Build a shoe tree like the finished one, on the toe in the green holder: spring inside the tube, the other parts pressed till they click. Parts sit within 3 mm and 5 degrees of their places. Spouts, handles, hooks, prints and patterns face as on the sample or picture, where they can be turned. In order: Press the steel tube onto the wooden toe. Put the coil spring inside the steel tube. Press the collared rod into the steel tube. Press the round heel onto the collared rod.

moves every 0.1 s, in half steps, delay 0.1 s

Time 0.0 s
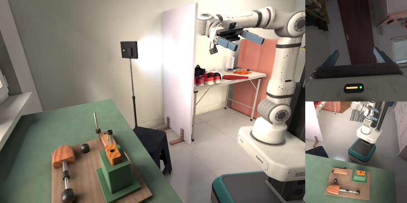C522 R577514394540531414592490539110e646500445

hold
B503500500
B509500500
B518500500
B528500500
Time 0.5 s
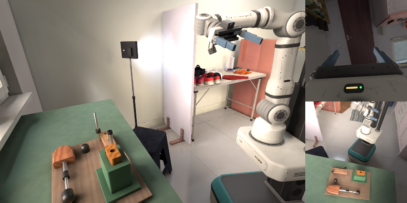C522 R573514394540531414592490539110e643500444

B536500500
B543500500
B548500500
B552500500
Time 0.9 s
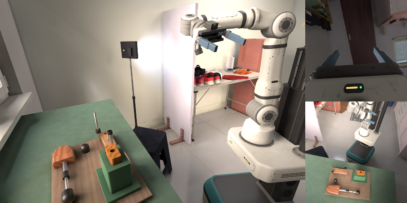C522 R555514393540531414592490539110e625500443

B554500501
B554500501
B552500501
B548500501
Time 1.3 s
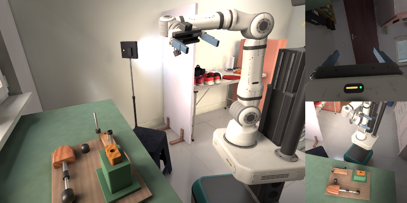C522 R533514391540531414592490539110e602500442

B543500501
B536500501
B528500501
B519500501
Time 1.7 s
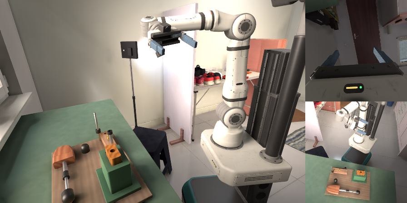C522 R517514390540531414592490539110e587500441

B509500501
hold
hold
R486514501503498514495 B500500500
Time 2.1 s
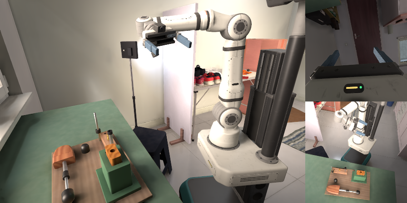C522 R515514390540531414592490539110e585500440

R470530501505496531487
R454544502508494545500
R445554503513490555479
R439560504516486562500
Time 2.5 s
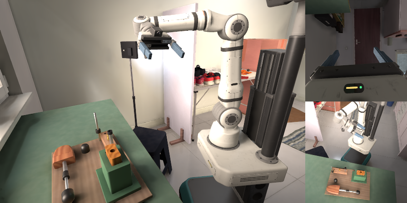C522 R506522390532547418589516543110e580500440

R435562504518482564471
R435562504518478562500
R435562504521476560468
R435562504525474559500
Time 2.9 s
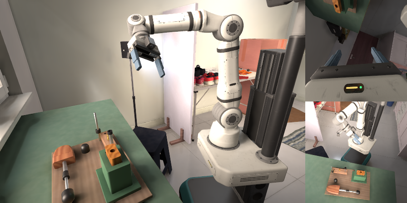C522 R492536391517569430566545560086e575501439

R435562504527472557478
R435562506529468553500
R435560506531466551487
R435560506534464547500
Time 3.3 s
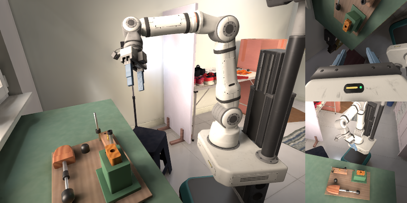C522 R479549392500586448530549582055e570502437

R437560506534464545492
R435558506536462542500
R437558506541460538492
R437556506541462534500
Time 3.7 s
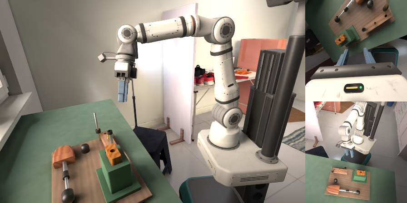C522 R465562393484594471492528596039e564503434

R445554505539464530500
R461544504532472523500
R480532502523480514500
R492516501511490507500
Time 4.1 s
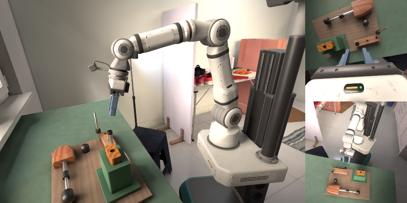C522 R456571394472595489468502595039e560505431

R498506502
R500502500
hold
R500500500500500500500
hold
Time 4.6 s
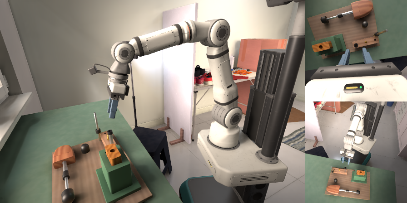C522 R456572394472595490467500594039e560505430

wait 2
R496520498
R492544495500500500497
R489560493
R487564493500500500495
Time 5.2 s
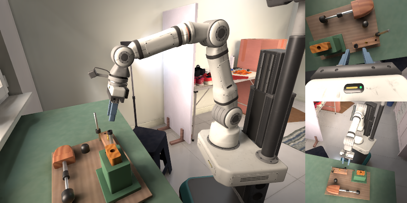C522 R454578394472595490467500594036e557506429

R488560495
R490552497500500500497
R492544497
R492538497
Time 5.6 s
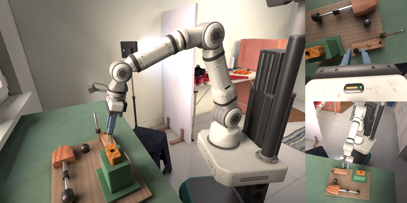C522 R452590393472595490467500594031e552508428

R496522498
hold
hold
R500500500500500500470
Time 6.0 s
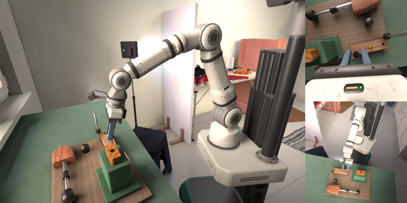C522 R451594392472595490467500594031e551508427

hold
hold
hold
hold
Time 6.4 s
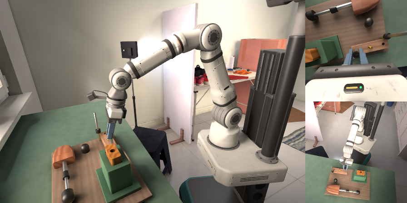C522 R451595392472595490467500594018e551508427

hold
R500476500
R500454500
R502432500
R502424498
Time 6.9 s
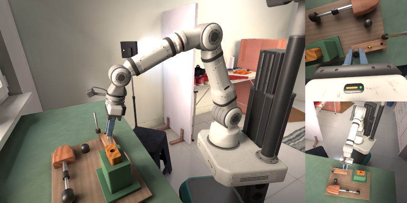C522 R451588392472595490467500594018e553507428

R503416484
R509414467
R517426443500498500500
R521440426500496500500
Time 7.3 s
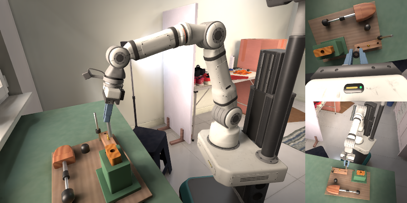C522 R453571387472595490467500594018e556506427

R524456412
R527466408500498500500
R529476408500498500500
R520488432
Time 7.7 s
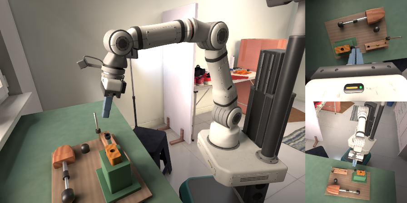C522 R458562369472595490465500594000e555508420

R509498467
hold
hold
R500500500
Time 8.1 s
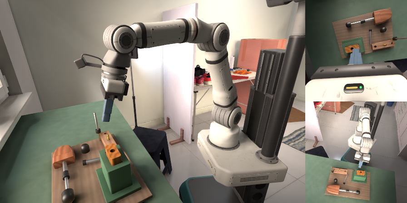C522 R460561362472595490465500594000e555508419

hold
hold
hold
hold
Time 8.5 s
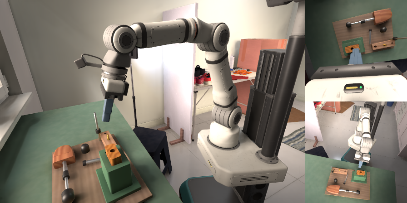C522 R460561362472595489465500594000e555508419

R491518507505502492510
R480538516510504483500
R468562525513504473500
R463574533515504467517
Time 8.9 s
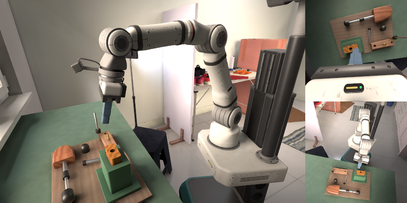C522 R457566364480598494466499594003e547513415

R458584538515506465500
R456588538513506463508
R456586538511504463500
R456586538511504465506
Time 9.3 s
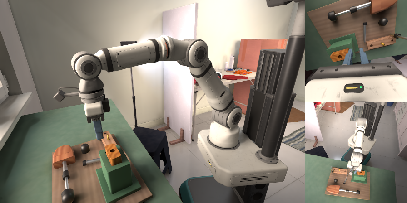C522 R449584372506600505469498595025e526528410

R458582536509504467500
R463576531505502470500
R474562522502500478500
R487546511501500486500
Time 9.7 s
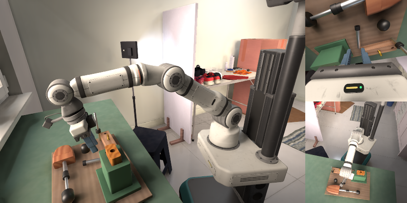C522 R440601379529595509470500595031e508549408

R496522504503500492500
hold
R500500500
hold
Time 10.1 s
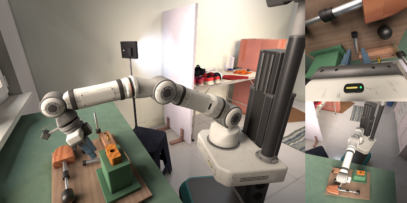C522 R439606380534593511470500595031e506554407

R500500500
hold
hold
R500518500
R500536500498498500494
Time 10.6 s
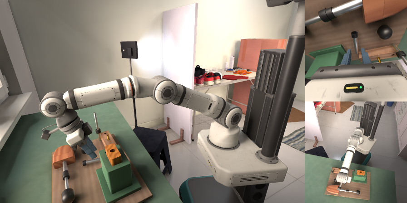C522 R439607380534593511470500595031e506554407

R498544500
R498538500
R498524500500500502500
hold
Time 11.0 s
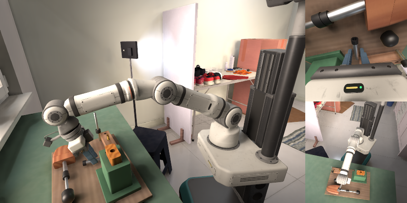C522 R438614380534593510469501595025e506554407

hold
R500500500500500500476
hold
hold
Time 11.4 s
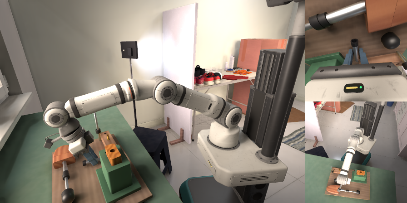C522 R438614380533594510469500595014e506554408

hold
hold
hold
R500478498498500502500
R500454498497500508500
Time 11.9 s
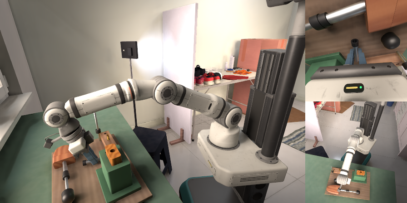C522 R438613380533594510469501595013e506553408

R502434502501504514500
R502426502506508519500
R502428500519516530500
R502434496532524543500
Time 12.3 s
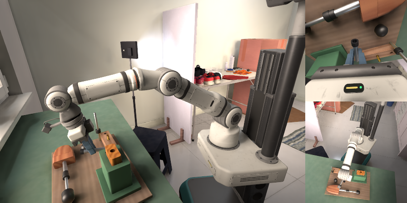C522 R438599380520597514476491597013e513542408

R507438495536526549500
R507440495531524553500
R511444493527520555500
R515446487521516554500
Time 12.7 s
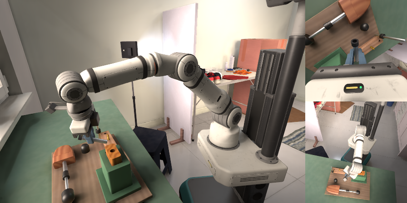C522 R440586379487593535502465594013e528528405

R516450483517512554500
R518454482513506553500
R522458478507502553500
R526460476503498551500
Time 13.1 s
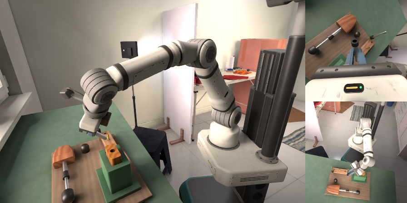C522 R444577375456577545523461589013e543518405

R531464473498492548500
R533468469494488546500
R537472467490484543500
R540476463486480541500
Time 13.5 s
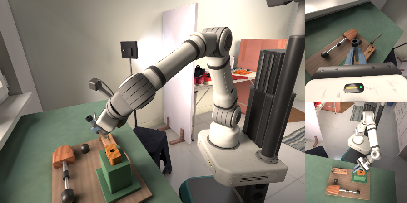C522 R451570369429559538527473592013e557510409

R542480462483476537500
R542486460481474530500
R540494463480474524500
R533502469480476518500
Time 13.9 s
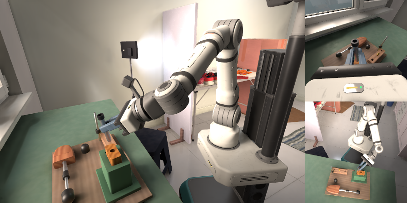C522 R460567360411544516514491599013e568505416

R522510482483482512500
R511514489489488507500
R502510496
R500502498498498500500
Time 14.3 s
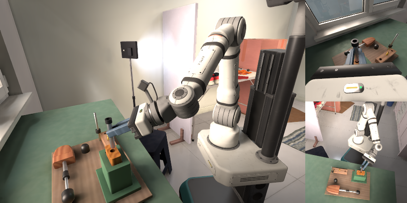C522 R463569357408539504505500600013e570504419

R500502500
hold
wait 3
R498502500
R496504500
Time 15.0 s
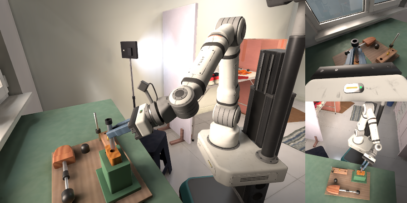C522 R463569357408539504504501600013e570504419

R498508500
R500508500
R500512500
R500512500
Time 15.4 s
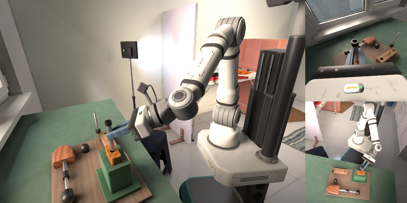C522 R462571357408539504504501600013e570504418

R500508500
hold
hold
R500510500
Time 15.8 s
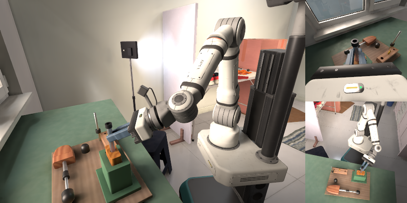C522 R462572357408539504504501600013e569505418

R500520500
R500526500
R500524500
R500522500
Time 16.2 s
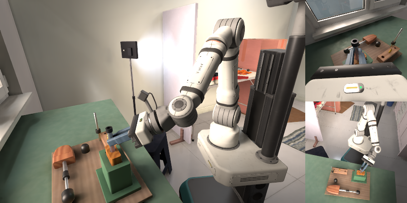C522 R462577357408539504504501600013e568505416

R498518500500500498500
R498518500500500496500
R498522500
R498526500499500494500
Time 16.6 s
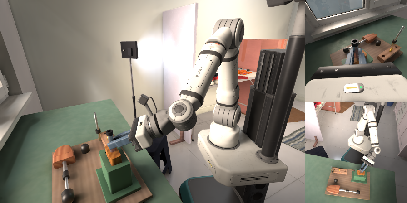C522 R462579357408539504504500600013e567506415

R498530500499500492500
hold
hold
R498516500501500494500
R500502498500500498500
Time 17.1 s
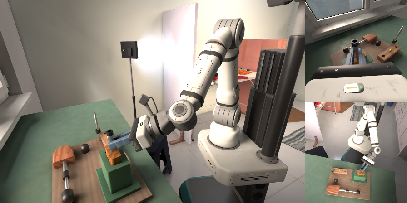C522 R462579358408538504505501600013e567506415

R500492500
R500486500
R500484500
R500490500
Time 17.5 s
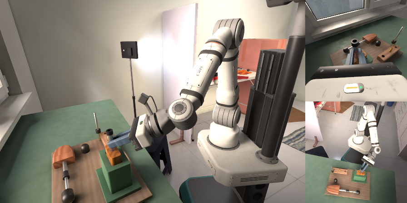C522 R462577357408539504505501600013e568505416

hold
hold
hold
R500508500
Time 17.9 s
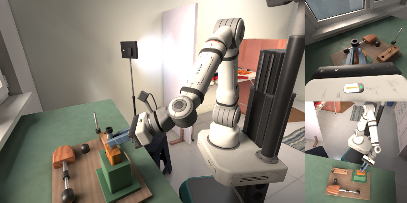C522 R462576357408539504505501600013e568505416

R500514500
R500512500
R502506500500500500513
hold
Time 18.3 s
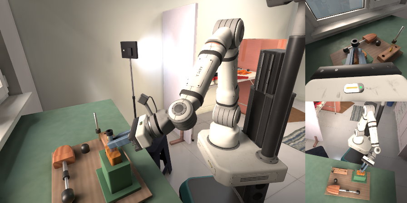C522 R462579357408539504505501600015e567506415

hold
hold
hold
hold
R520490500500496500500
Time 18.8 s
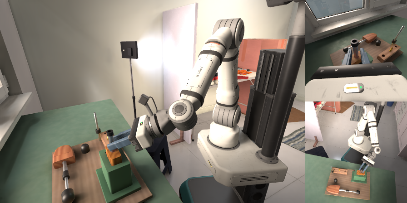C522 R462579357408539504505501600026e567506415

R542484502502494500500
R547484518509496493500
R533492535516502483500
R508504547518506476500
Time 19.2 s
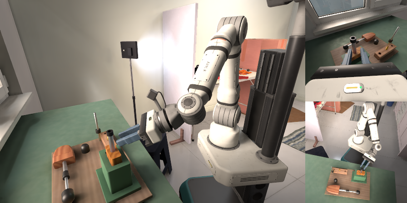C522 R470576361410544504502495600026e573503421

R485514551519508472500
R471522552517508469500
R471520554515508467500
R471518554513506467500
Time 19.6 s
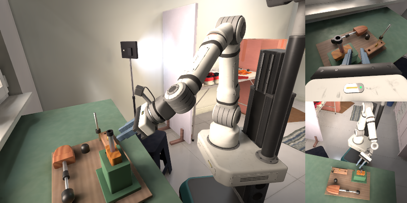C522 R466580372422561515505482598026e571503423

R471520552509504469500
R471522552505502468500
R471520552503498468500
R471518552499496470500
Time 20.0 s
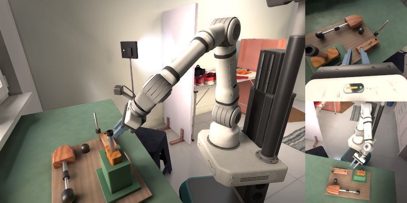C522 R460584383439577519501476597026e565504423

R471520552497494470500
R471520552493492471500
R469520549490492475500
R471518550488490479500
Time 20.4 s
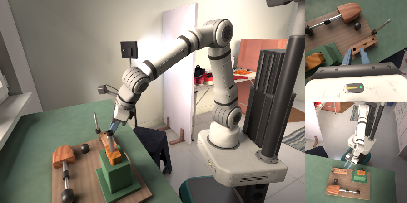C522 R453588394455588512492482598026e559506426

R471520550486488481500
R474522546484486482500
R476524540483486484500
R484522525487488489500
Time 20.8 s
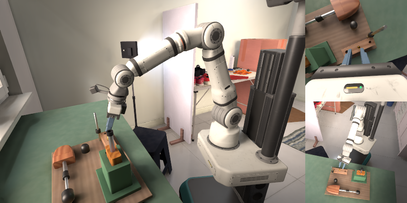C522 R447593404467594498481495598026e552508429

R493518511491490493500
R498512502494494497500
hold
hold
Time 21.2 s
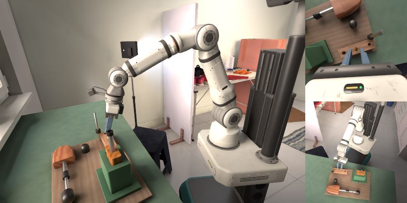C522 R446595405470595492476501597026e549508431

hold
hold
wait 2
R498516500500500498497
R496532500500500498493
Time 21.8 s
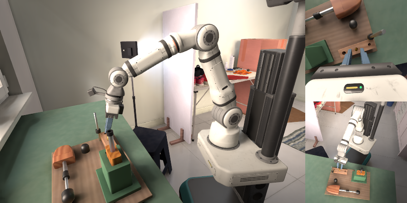C522 R446596405470595492476501597026e549509430

R496538498
R498532498
R498518500
hold
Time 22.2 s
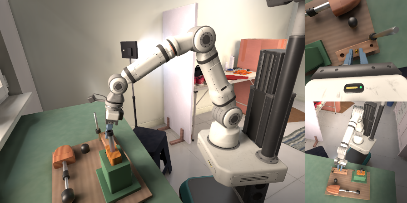C522 R445603405470595492476501597019e546510430

R500500500
R502500500500500500481
hold
hold
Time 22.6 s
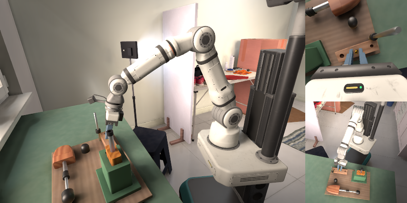C522 R445603405470595492476501597009e546510430

hold
hold
hold
R500476500
R500452500
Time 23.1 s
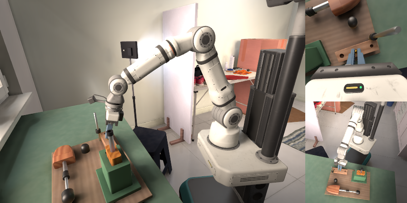C522 R445602405471595492476501597008e546510430

R500428496
R503420490
R511416467500496500500
R521420442500494500500
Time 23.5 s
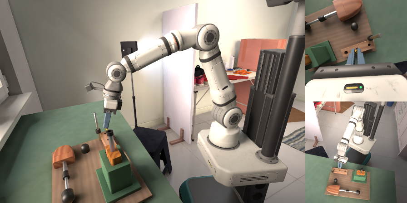C522 R446586402471595492475501597008e551508430

R527426426500494500500
R527432422500494500500
R528436418500494500500
R530440416500494500500
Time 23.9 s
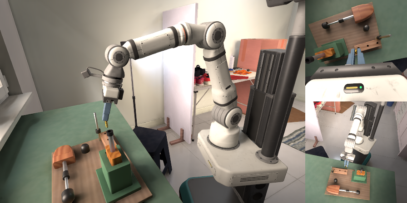C522 R452571385471595491471500596008e555507426

R530442414500494500500
R530442414500494500500
R530446414500494500500
R527454420498494500500
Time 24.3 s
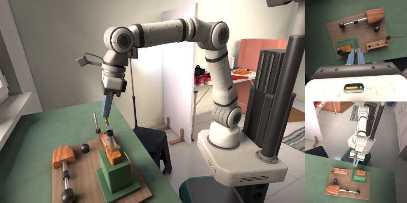C522 R459558367471595490467500594008e556508421

R522476438498494500500
R514496459
R508502479500498500500
hold
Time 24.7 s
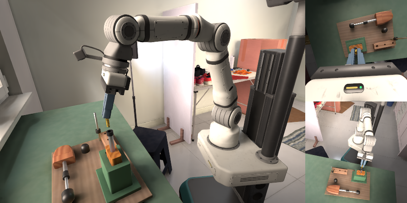C522 R463556357472595489464500593008e555509417

hold
hold
R500500500
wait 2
R500506498
R502514498
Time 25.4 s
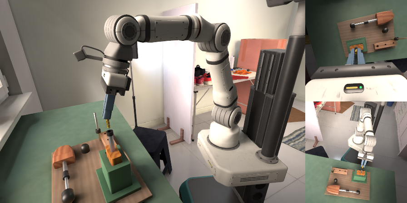C522 R463556357472595489464500593008e555509417

R502514498
R502508500
R500508500
R500510500
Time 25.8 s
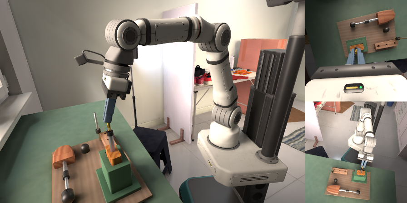C522 R463559357472595489464500593008e556509417

R500508500
hold
hold
hold
R500512500
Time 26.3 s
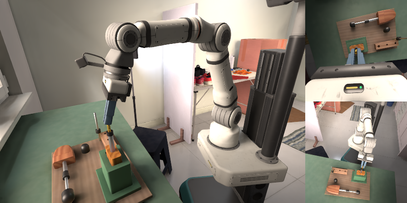C522 R463560357472595489464500593008e556509417

R500524500
R500530500
R502526500500500500511
R502516500
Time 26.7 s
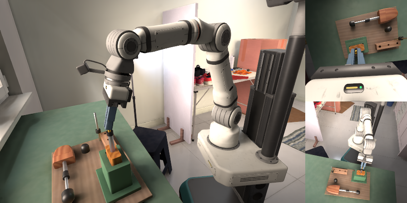C522 R463565357472595489464500593008e556508417

hold
hold
hold
hold
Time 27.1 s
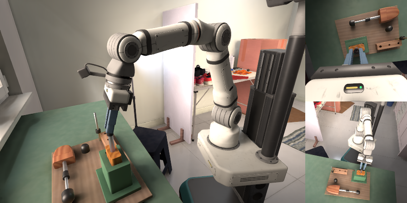C522 R463566357472595489464500593019e556508417

hold
hold
hold
hold
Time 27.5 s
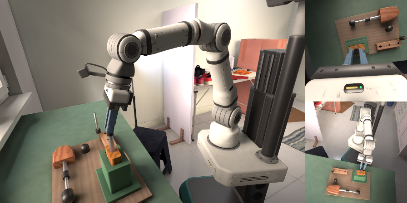C522 R463566357472595489464500593019e556508417

hold
hold
hold
R501486510500500500508
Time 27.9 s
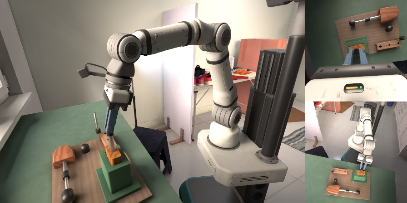C522 R463566357472595489464500593019e556508417

R500476524500502500500
R485484549500504500500
R467504571500506500500
R458516585500508500500
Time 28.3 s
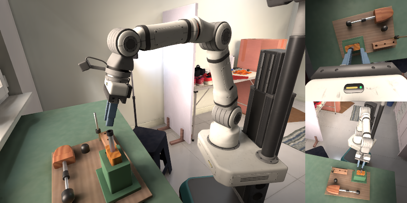C522 R460564366471595489466500594027e556507421

R458516587500510502500
R458514587500510502500
R456516588500510500500
R456516588500508500500
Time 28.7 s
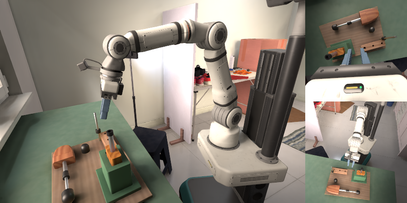C522 R450567385470595491473501596027e554507426

R456516586500508502500
R458516587500510502500
R458516587500510500500
R458516583502508500500
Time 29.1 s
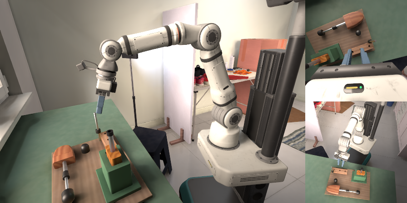C522 R441571404469595492479501598027e549508430

R463516575502508502500
R473520552500508502500
R483522529
R493516511
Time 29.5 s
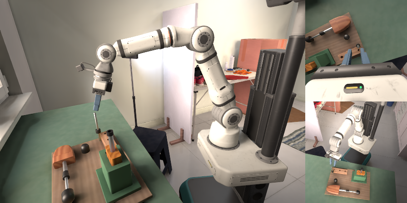C522 R435575415468595494484501599027e545510433

R498508504
hold
hold
hold
hold
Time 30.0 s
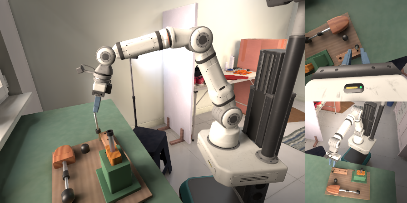C522 R435576416468595494484501599027e545510433

hold
R498518500
R494538499500502500497
R490558499
R490564499500500500496
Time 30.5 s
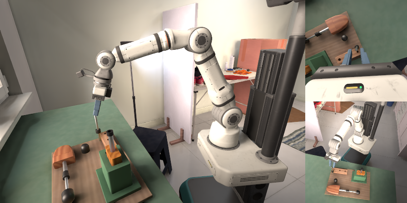C522 R433583415468595495485501599024e543511433

R492564499
R492560499
R492550499
R494540499
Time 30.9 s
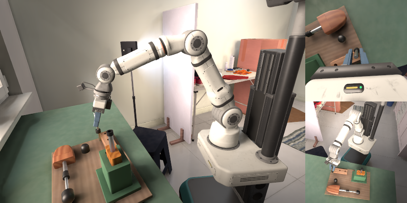C522 R432596415468595494485501599022e538514432

R498522500
hold
hold
R500498500500500500478
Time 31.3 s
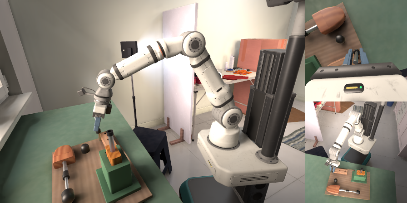C522 R431599415468595494485501599022e538514432

hold
hold
hold
hold
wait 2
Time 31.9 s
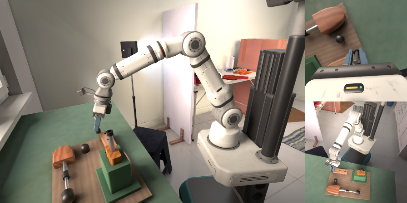C522 R431599415468595494485501599010e538514432

hold
hold
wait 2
R500480500
R500456500
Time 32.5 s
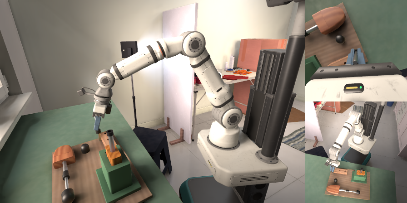C522 R431598415468595495485501599009e538514432

R500434500
R502424498
R510420481500498500500
R520422462500494500500
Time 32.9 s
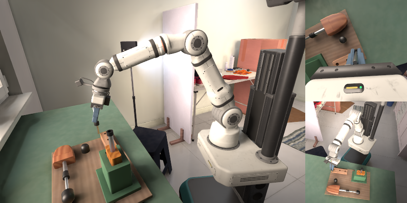C522 R431584415468595494484501599009e542512432

R529430442502492500500
R536438431500492500500
R539442425500492500500
R541448423500492500500
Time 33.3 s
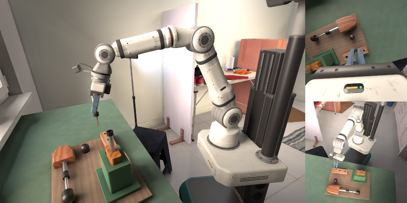C522 R438570402468595493479500598009e548509429

R539450421500492500500
R542452419500492500500
R542454419500492500500
R542454419498492500500
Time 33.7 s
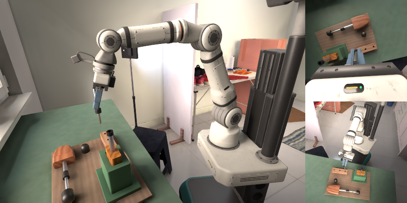C522 R447559385468595492473500596009e552508425

R542454419498492500500
R542456419500492498500
R542462419500492498500
R539470425500492500500
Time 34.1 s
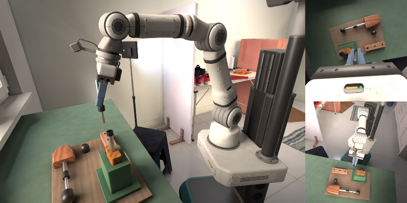C522 R457549366470595490467500594009e554509419

R529486444498494500500
R519502464498496500500
R508506483
R503502494500498500500
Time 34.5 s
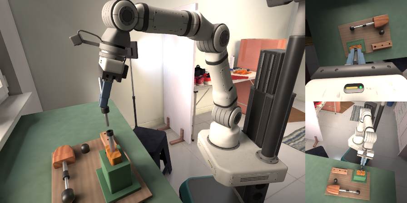C522 R462548357470595488464500593009e554509416

R500500500
R500500500
hold
hold
hold
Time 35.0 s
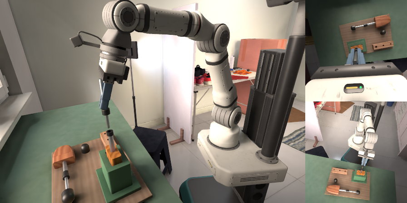C522 R462548357470595488464500593009e554509416

R502508500
R504514498
R502514498
R502508498
R500508500
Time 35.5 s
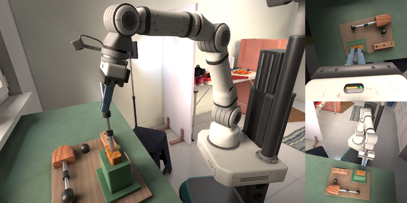C522 R462550356470595488464500593009e555509417

R500510500
R500508500
hold
hold
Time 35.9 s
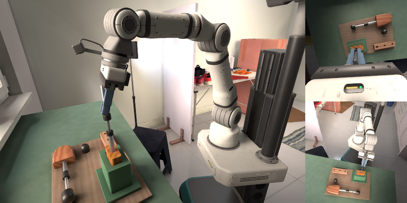C522 R462552356470595488464500593009e555509417

hold
R500512500
R500524500
R500530500
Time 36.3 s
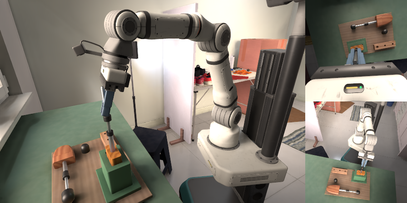C522 R462554356470595488464500593009e555509417

R500528500
R500528500
R500528500
R500524500
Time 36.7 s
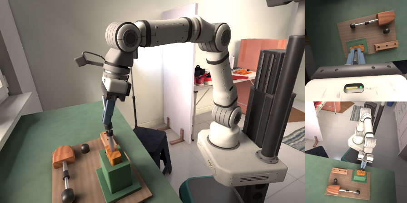C522 R462561356470595488464500593009e556508417

R500518500
R500516500500500498500
R498524500502500496500
R498532500
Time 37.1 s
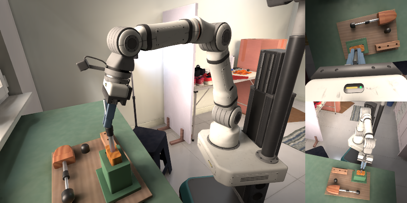C522 R462562357470595488464500593009e556508417

R498536498502500496500
R496540498503500494500
R496544498
hold
hold
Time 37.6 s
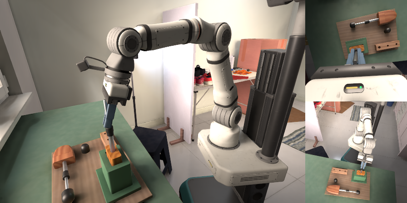C522 R462562357470595488464500593009e555508417

R498524498502500496500
R498504498500500498500
R498494498500500500500
R500486500
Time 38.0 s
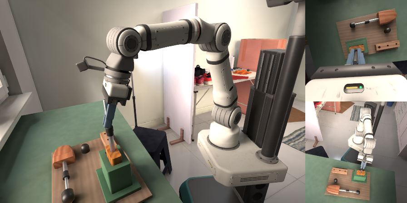C522 R462562357470595488464500593009e556509417

R502484500
R502488500
hold
hold
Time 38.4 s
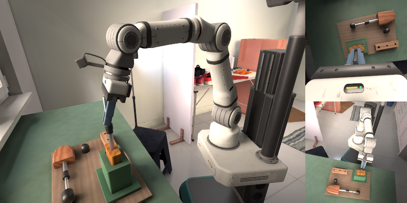C522 R462560356470595488464500593009e556508417

R500498500
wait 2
R500506500
R500514500
R500512500
R502506500500500500512
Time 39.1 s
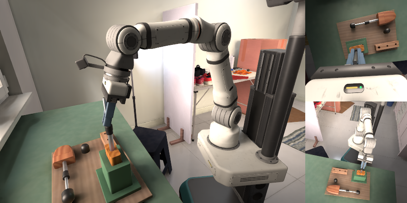C522 R462562356470595488464500593009e556508417

hold
hold
hold
hold
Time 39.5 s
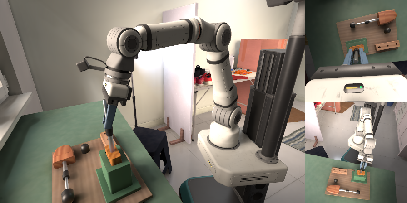C522 R462562356470595488464500593021e556508417

hold
R519494508500500500513
R536490521500500500531
R534492547500502500500
R512504567500504500500
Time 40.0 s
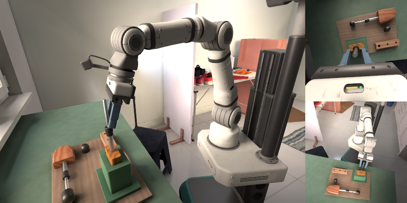C522 R467561360470594488464500593043e562506421

R473518572500504500500
R441526569500504500500
R422534565500504500500
R420534565500504502500
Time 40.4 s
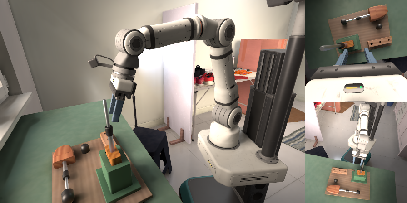C522 R459565374469595489467500594052e558506425

R424536565500504502500
R424540561500506502500
R424550557
R429558552500504502500
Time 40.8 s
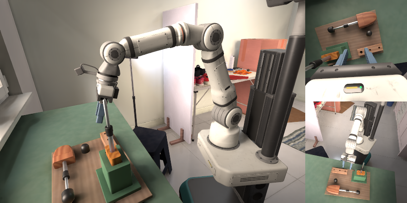C522 R443573388468594489470501595052e547510426

R433568546500506502500
R440576537500506502500
R452584524502506502500
R463584515
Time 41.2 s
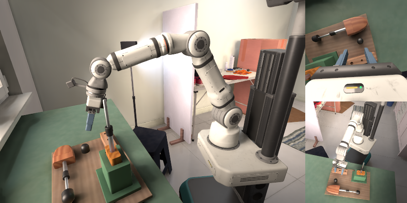C522 R429588397467594490473501596052e536516426

R475568508500504502500
R486548503
R494524499
hold
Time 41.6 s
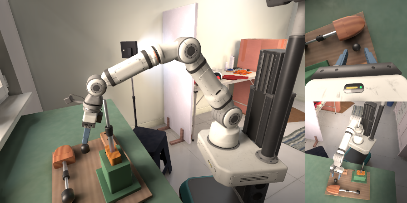C522 R424602398466594491476500597052e531520425

R500500500
hold
hold
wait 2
R498514500
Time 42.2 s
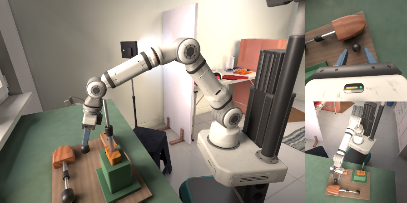C522 R424602398466594491476500597052e531520425

R494530499500500500496
R490540499
R490540499500500500493
R494536499
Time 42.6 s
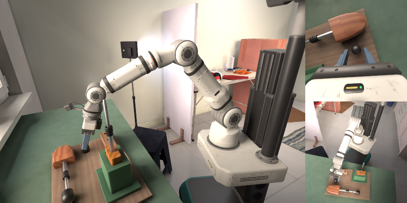C522 R422609398466594491476500597045e527522424

R494530499
R496516500
hold
hold
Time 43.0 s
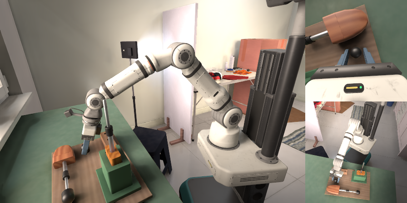C522 R422614398466594491476500597045e525524424

R502500498500500500460
R500500498500500500460
R500498500500500500460
hold
R502500500500500500465
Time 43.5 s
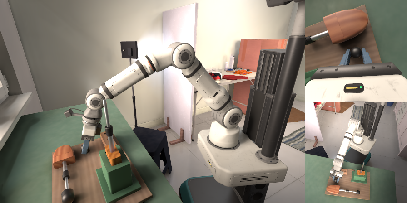C522 R422613398466594491476500597033e525524424

R500500500
hold
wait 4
R502478500
R502454500
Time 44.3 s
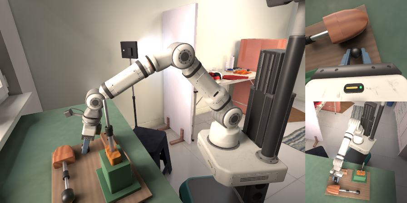C522 R422613398466594492476500597033e526524424

R502426498500498500500
R502412496
R509402493500496500500
R513398487500496500500
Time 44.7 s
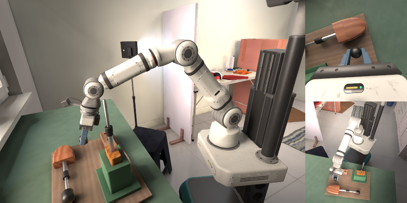C522 R422597397466594491474500597033e531520425

R518400484500496500500
R520402480
R527404472500496500500
R533406467
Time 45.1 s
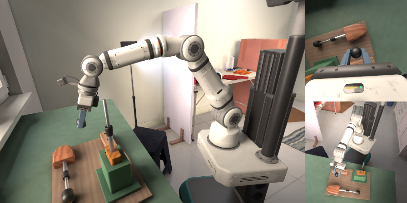C522 R426576393466594490472500596033e536516425

R538414461500496500500
R542418458500496500500
R547424452500496500500
R551426448500496500500
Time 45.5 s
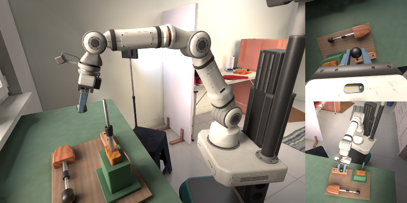C522 R435558385466594489469500595033e542513422

R555434445
R558440441500496498500
R562444437
R562450437500496500500
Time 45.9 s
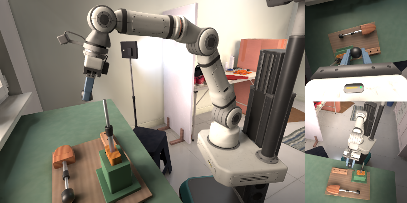C522 R447544373467594489466500594033e548511419

R562456437
R557460443498496500500
R544474454
R531484469
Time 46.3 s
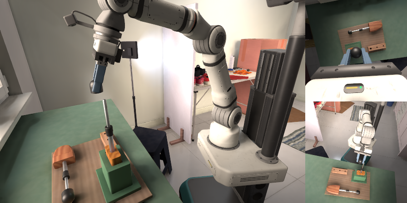C522 R459535360467594487464500593033e552510416

R516494483
R507498495
hold
hold
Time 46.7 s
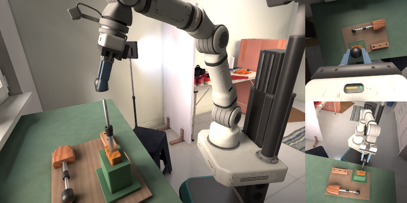C522 R463534357468594487464500593033e553510415

hold
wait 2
R500512500
R502522500
R502524500
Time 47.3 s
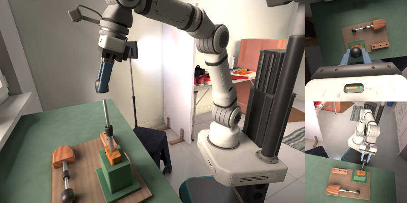C522 R462536357468594487464500593033e554509416

R500522500
R498518498
R500514500
R502512500
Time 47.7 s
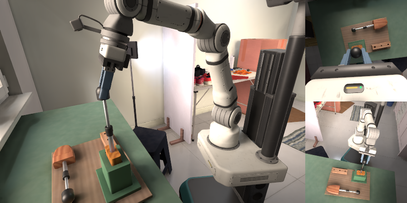C522 R462540357468594487464500593033e555509416

R500512500
hold
R500502500
hold
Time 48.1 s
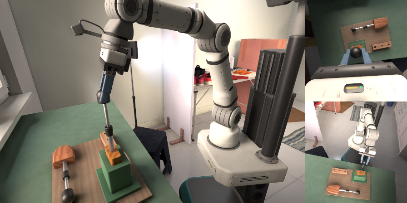C522 R462542357468594487464500593033e555509417

hold
R500508500
R500518500
R500520500
R500516500
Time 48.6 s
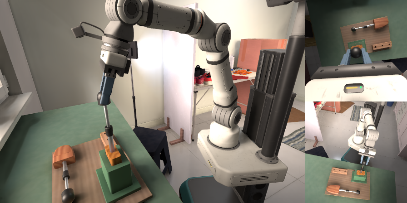C522 R462544357468594487464500593033e556508417

R500516500502498498500
R498522500502498496500
R498530498
R496536498503500494500
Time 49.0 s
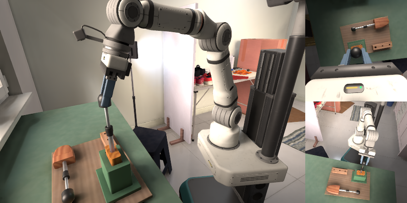C522 R463545357467594487463500593033e556508417

R496538498
R494540497
R494542497
hold
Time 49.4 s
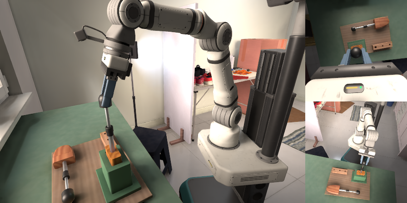C522 R463545357467593487463500593033e556508417

hold
R494522495502500496500
R496504498500500498500
R496494498
R498486500
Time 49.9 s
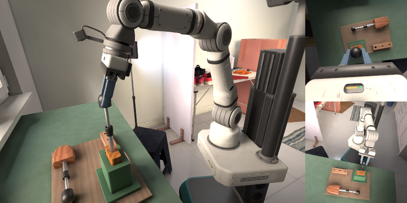C522 R463545357468594487463500593033e556509417

R500484500
R502490500
hold
hold
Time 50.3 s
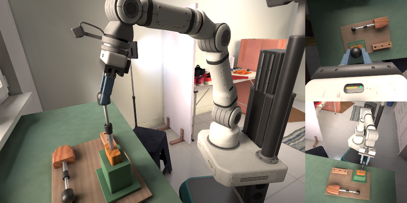C522 R462543357468594487463500593033e556509417

hold
R500504500
R500512500
R500512500
R500506500500500500512
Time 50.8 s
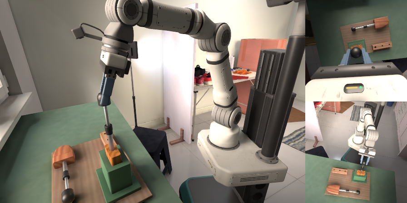C522 R462545357468594487463500593033e556508417

hold
hold
hold
hold
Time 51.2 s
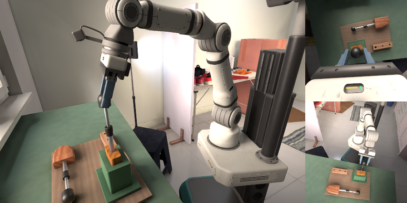C522 R462545357468594487463500593045e556508417

hold
R506484503500500500508
R514468505500500500519
R525452508
R533444511500500500507
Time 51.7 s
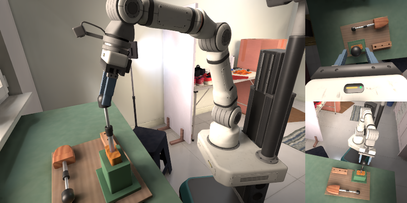C522 R464541358468594487463500593063e557508418

R541444516
R543454518
R537466515
R527476511
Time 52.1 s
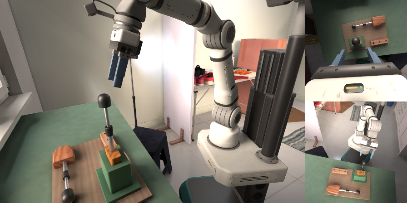C522 R473530361468594487463500593068e563505421

R514488505
hold
R500500500
hold
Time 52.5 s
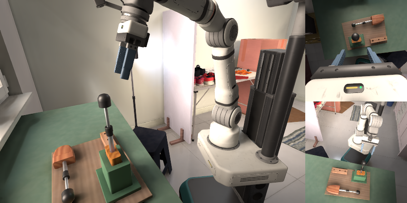C522 R475527362468594487463500593068e564505422

hold
hold
hold
hold
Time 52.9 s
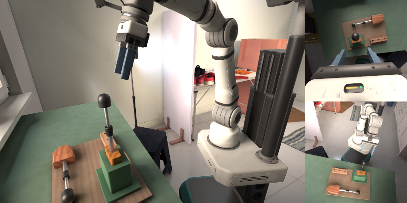C522 R475527362468594487463500593068e564505422

hold
hold
hold
hold
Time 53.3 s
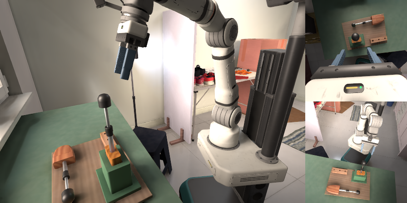C522 R475527362468594487463500593068e564505422

hold
hold
hold
hold
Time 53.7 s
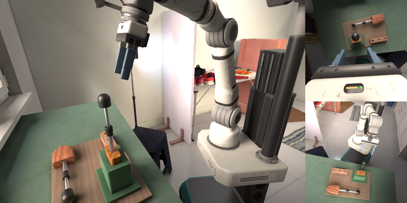C522 R475527362468594487463500593068e564505422

done
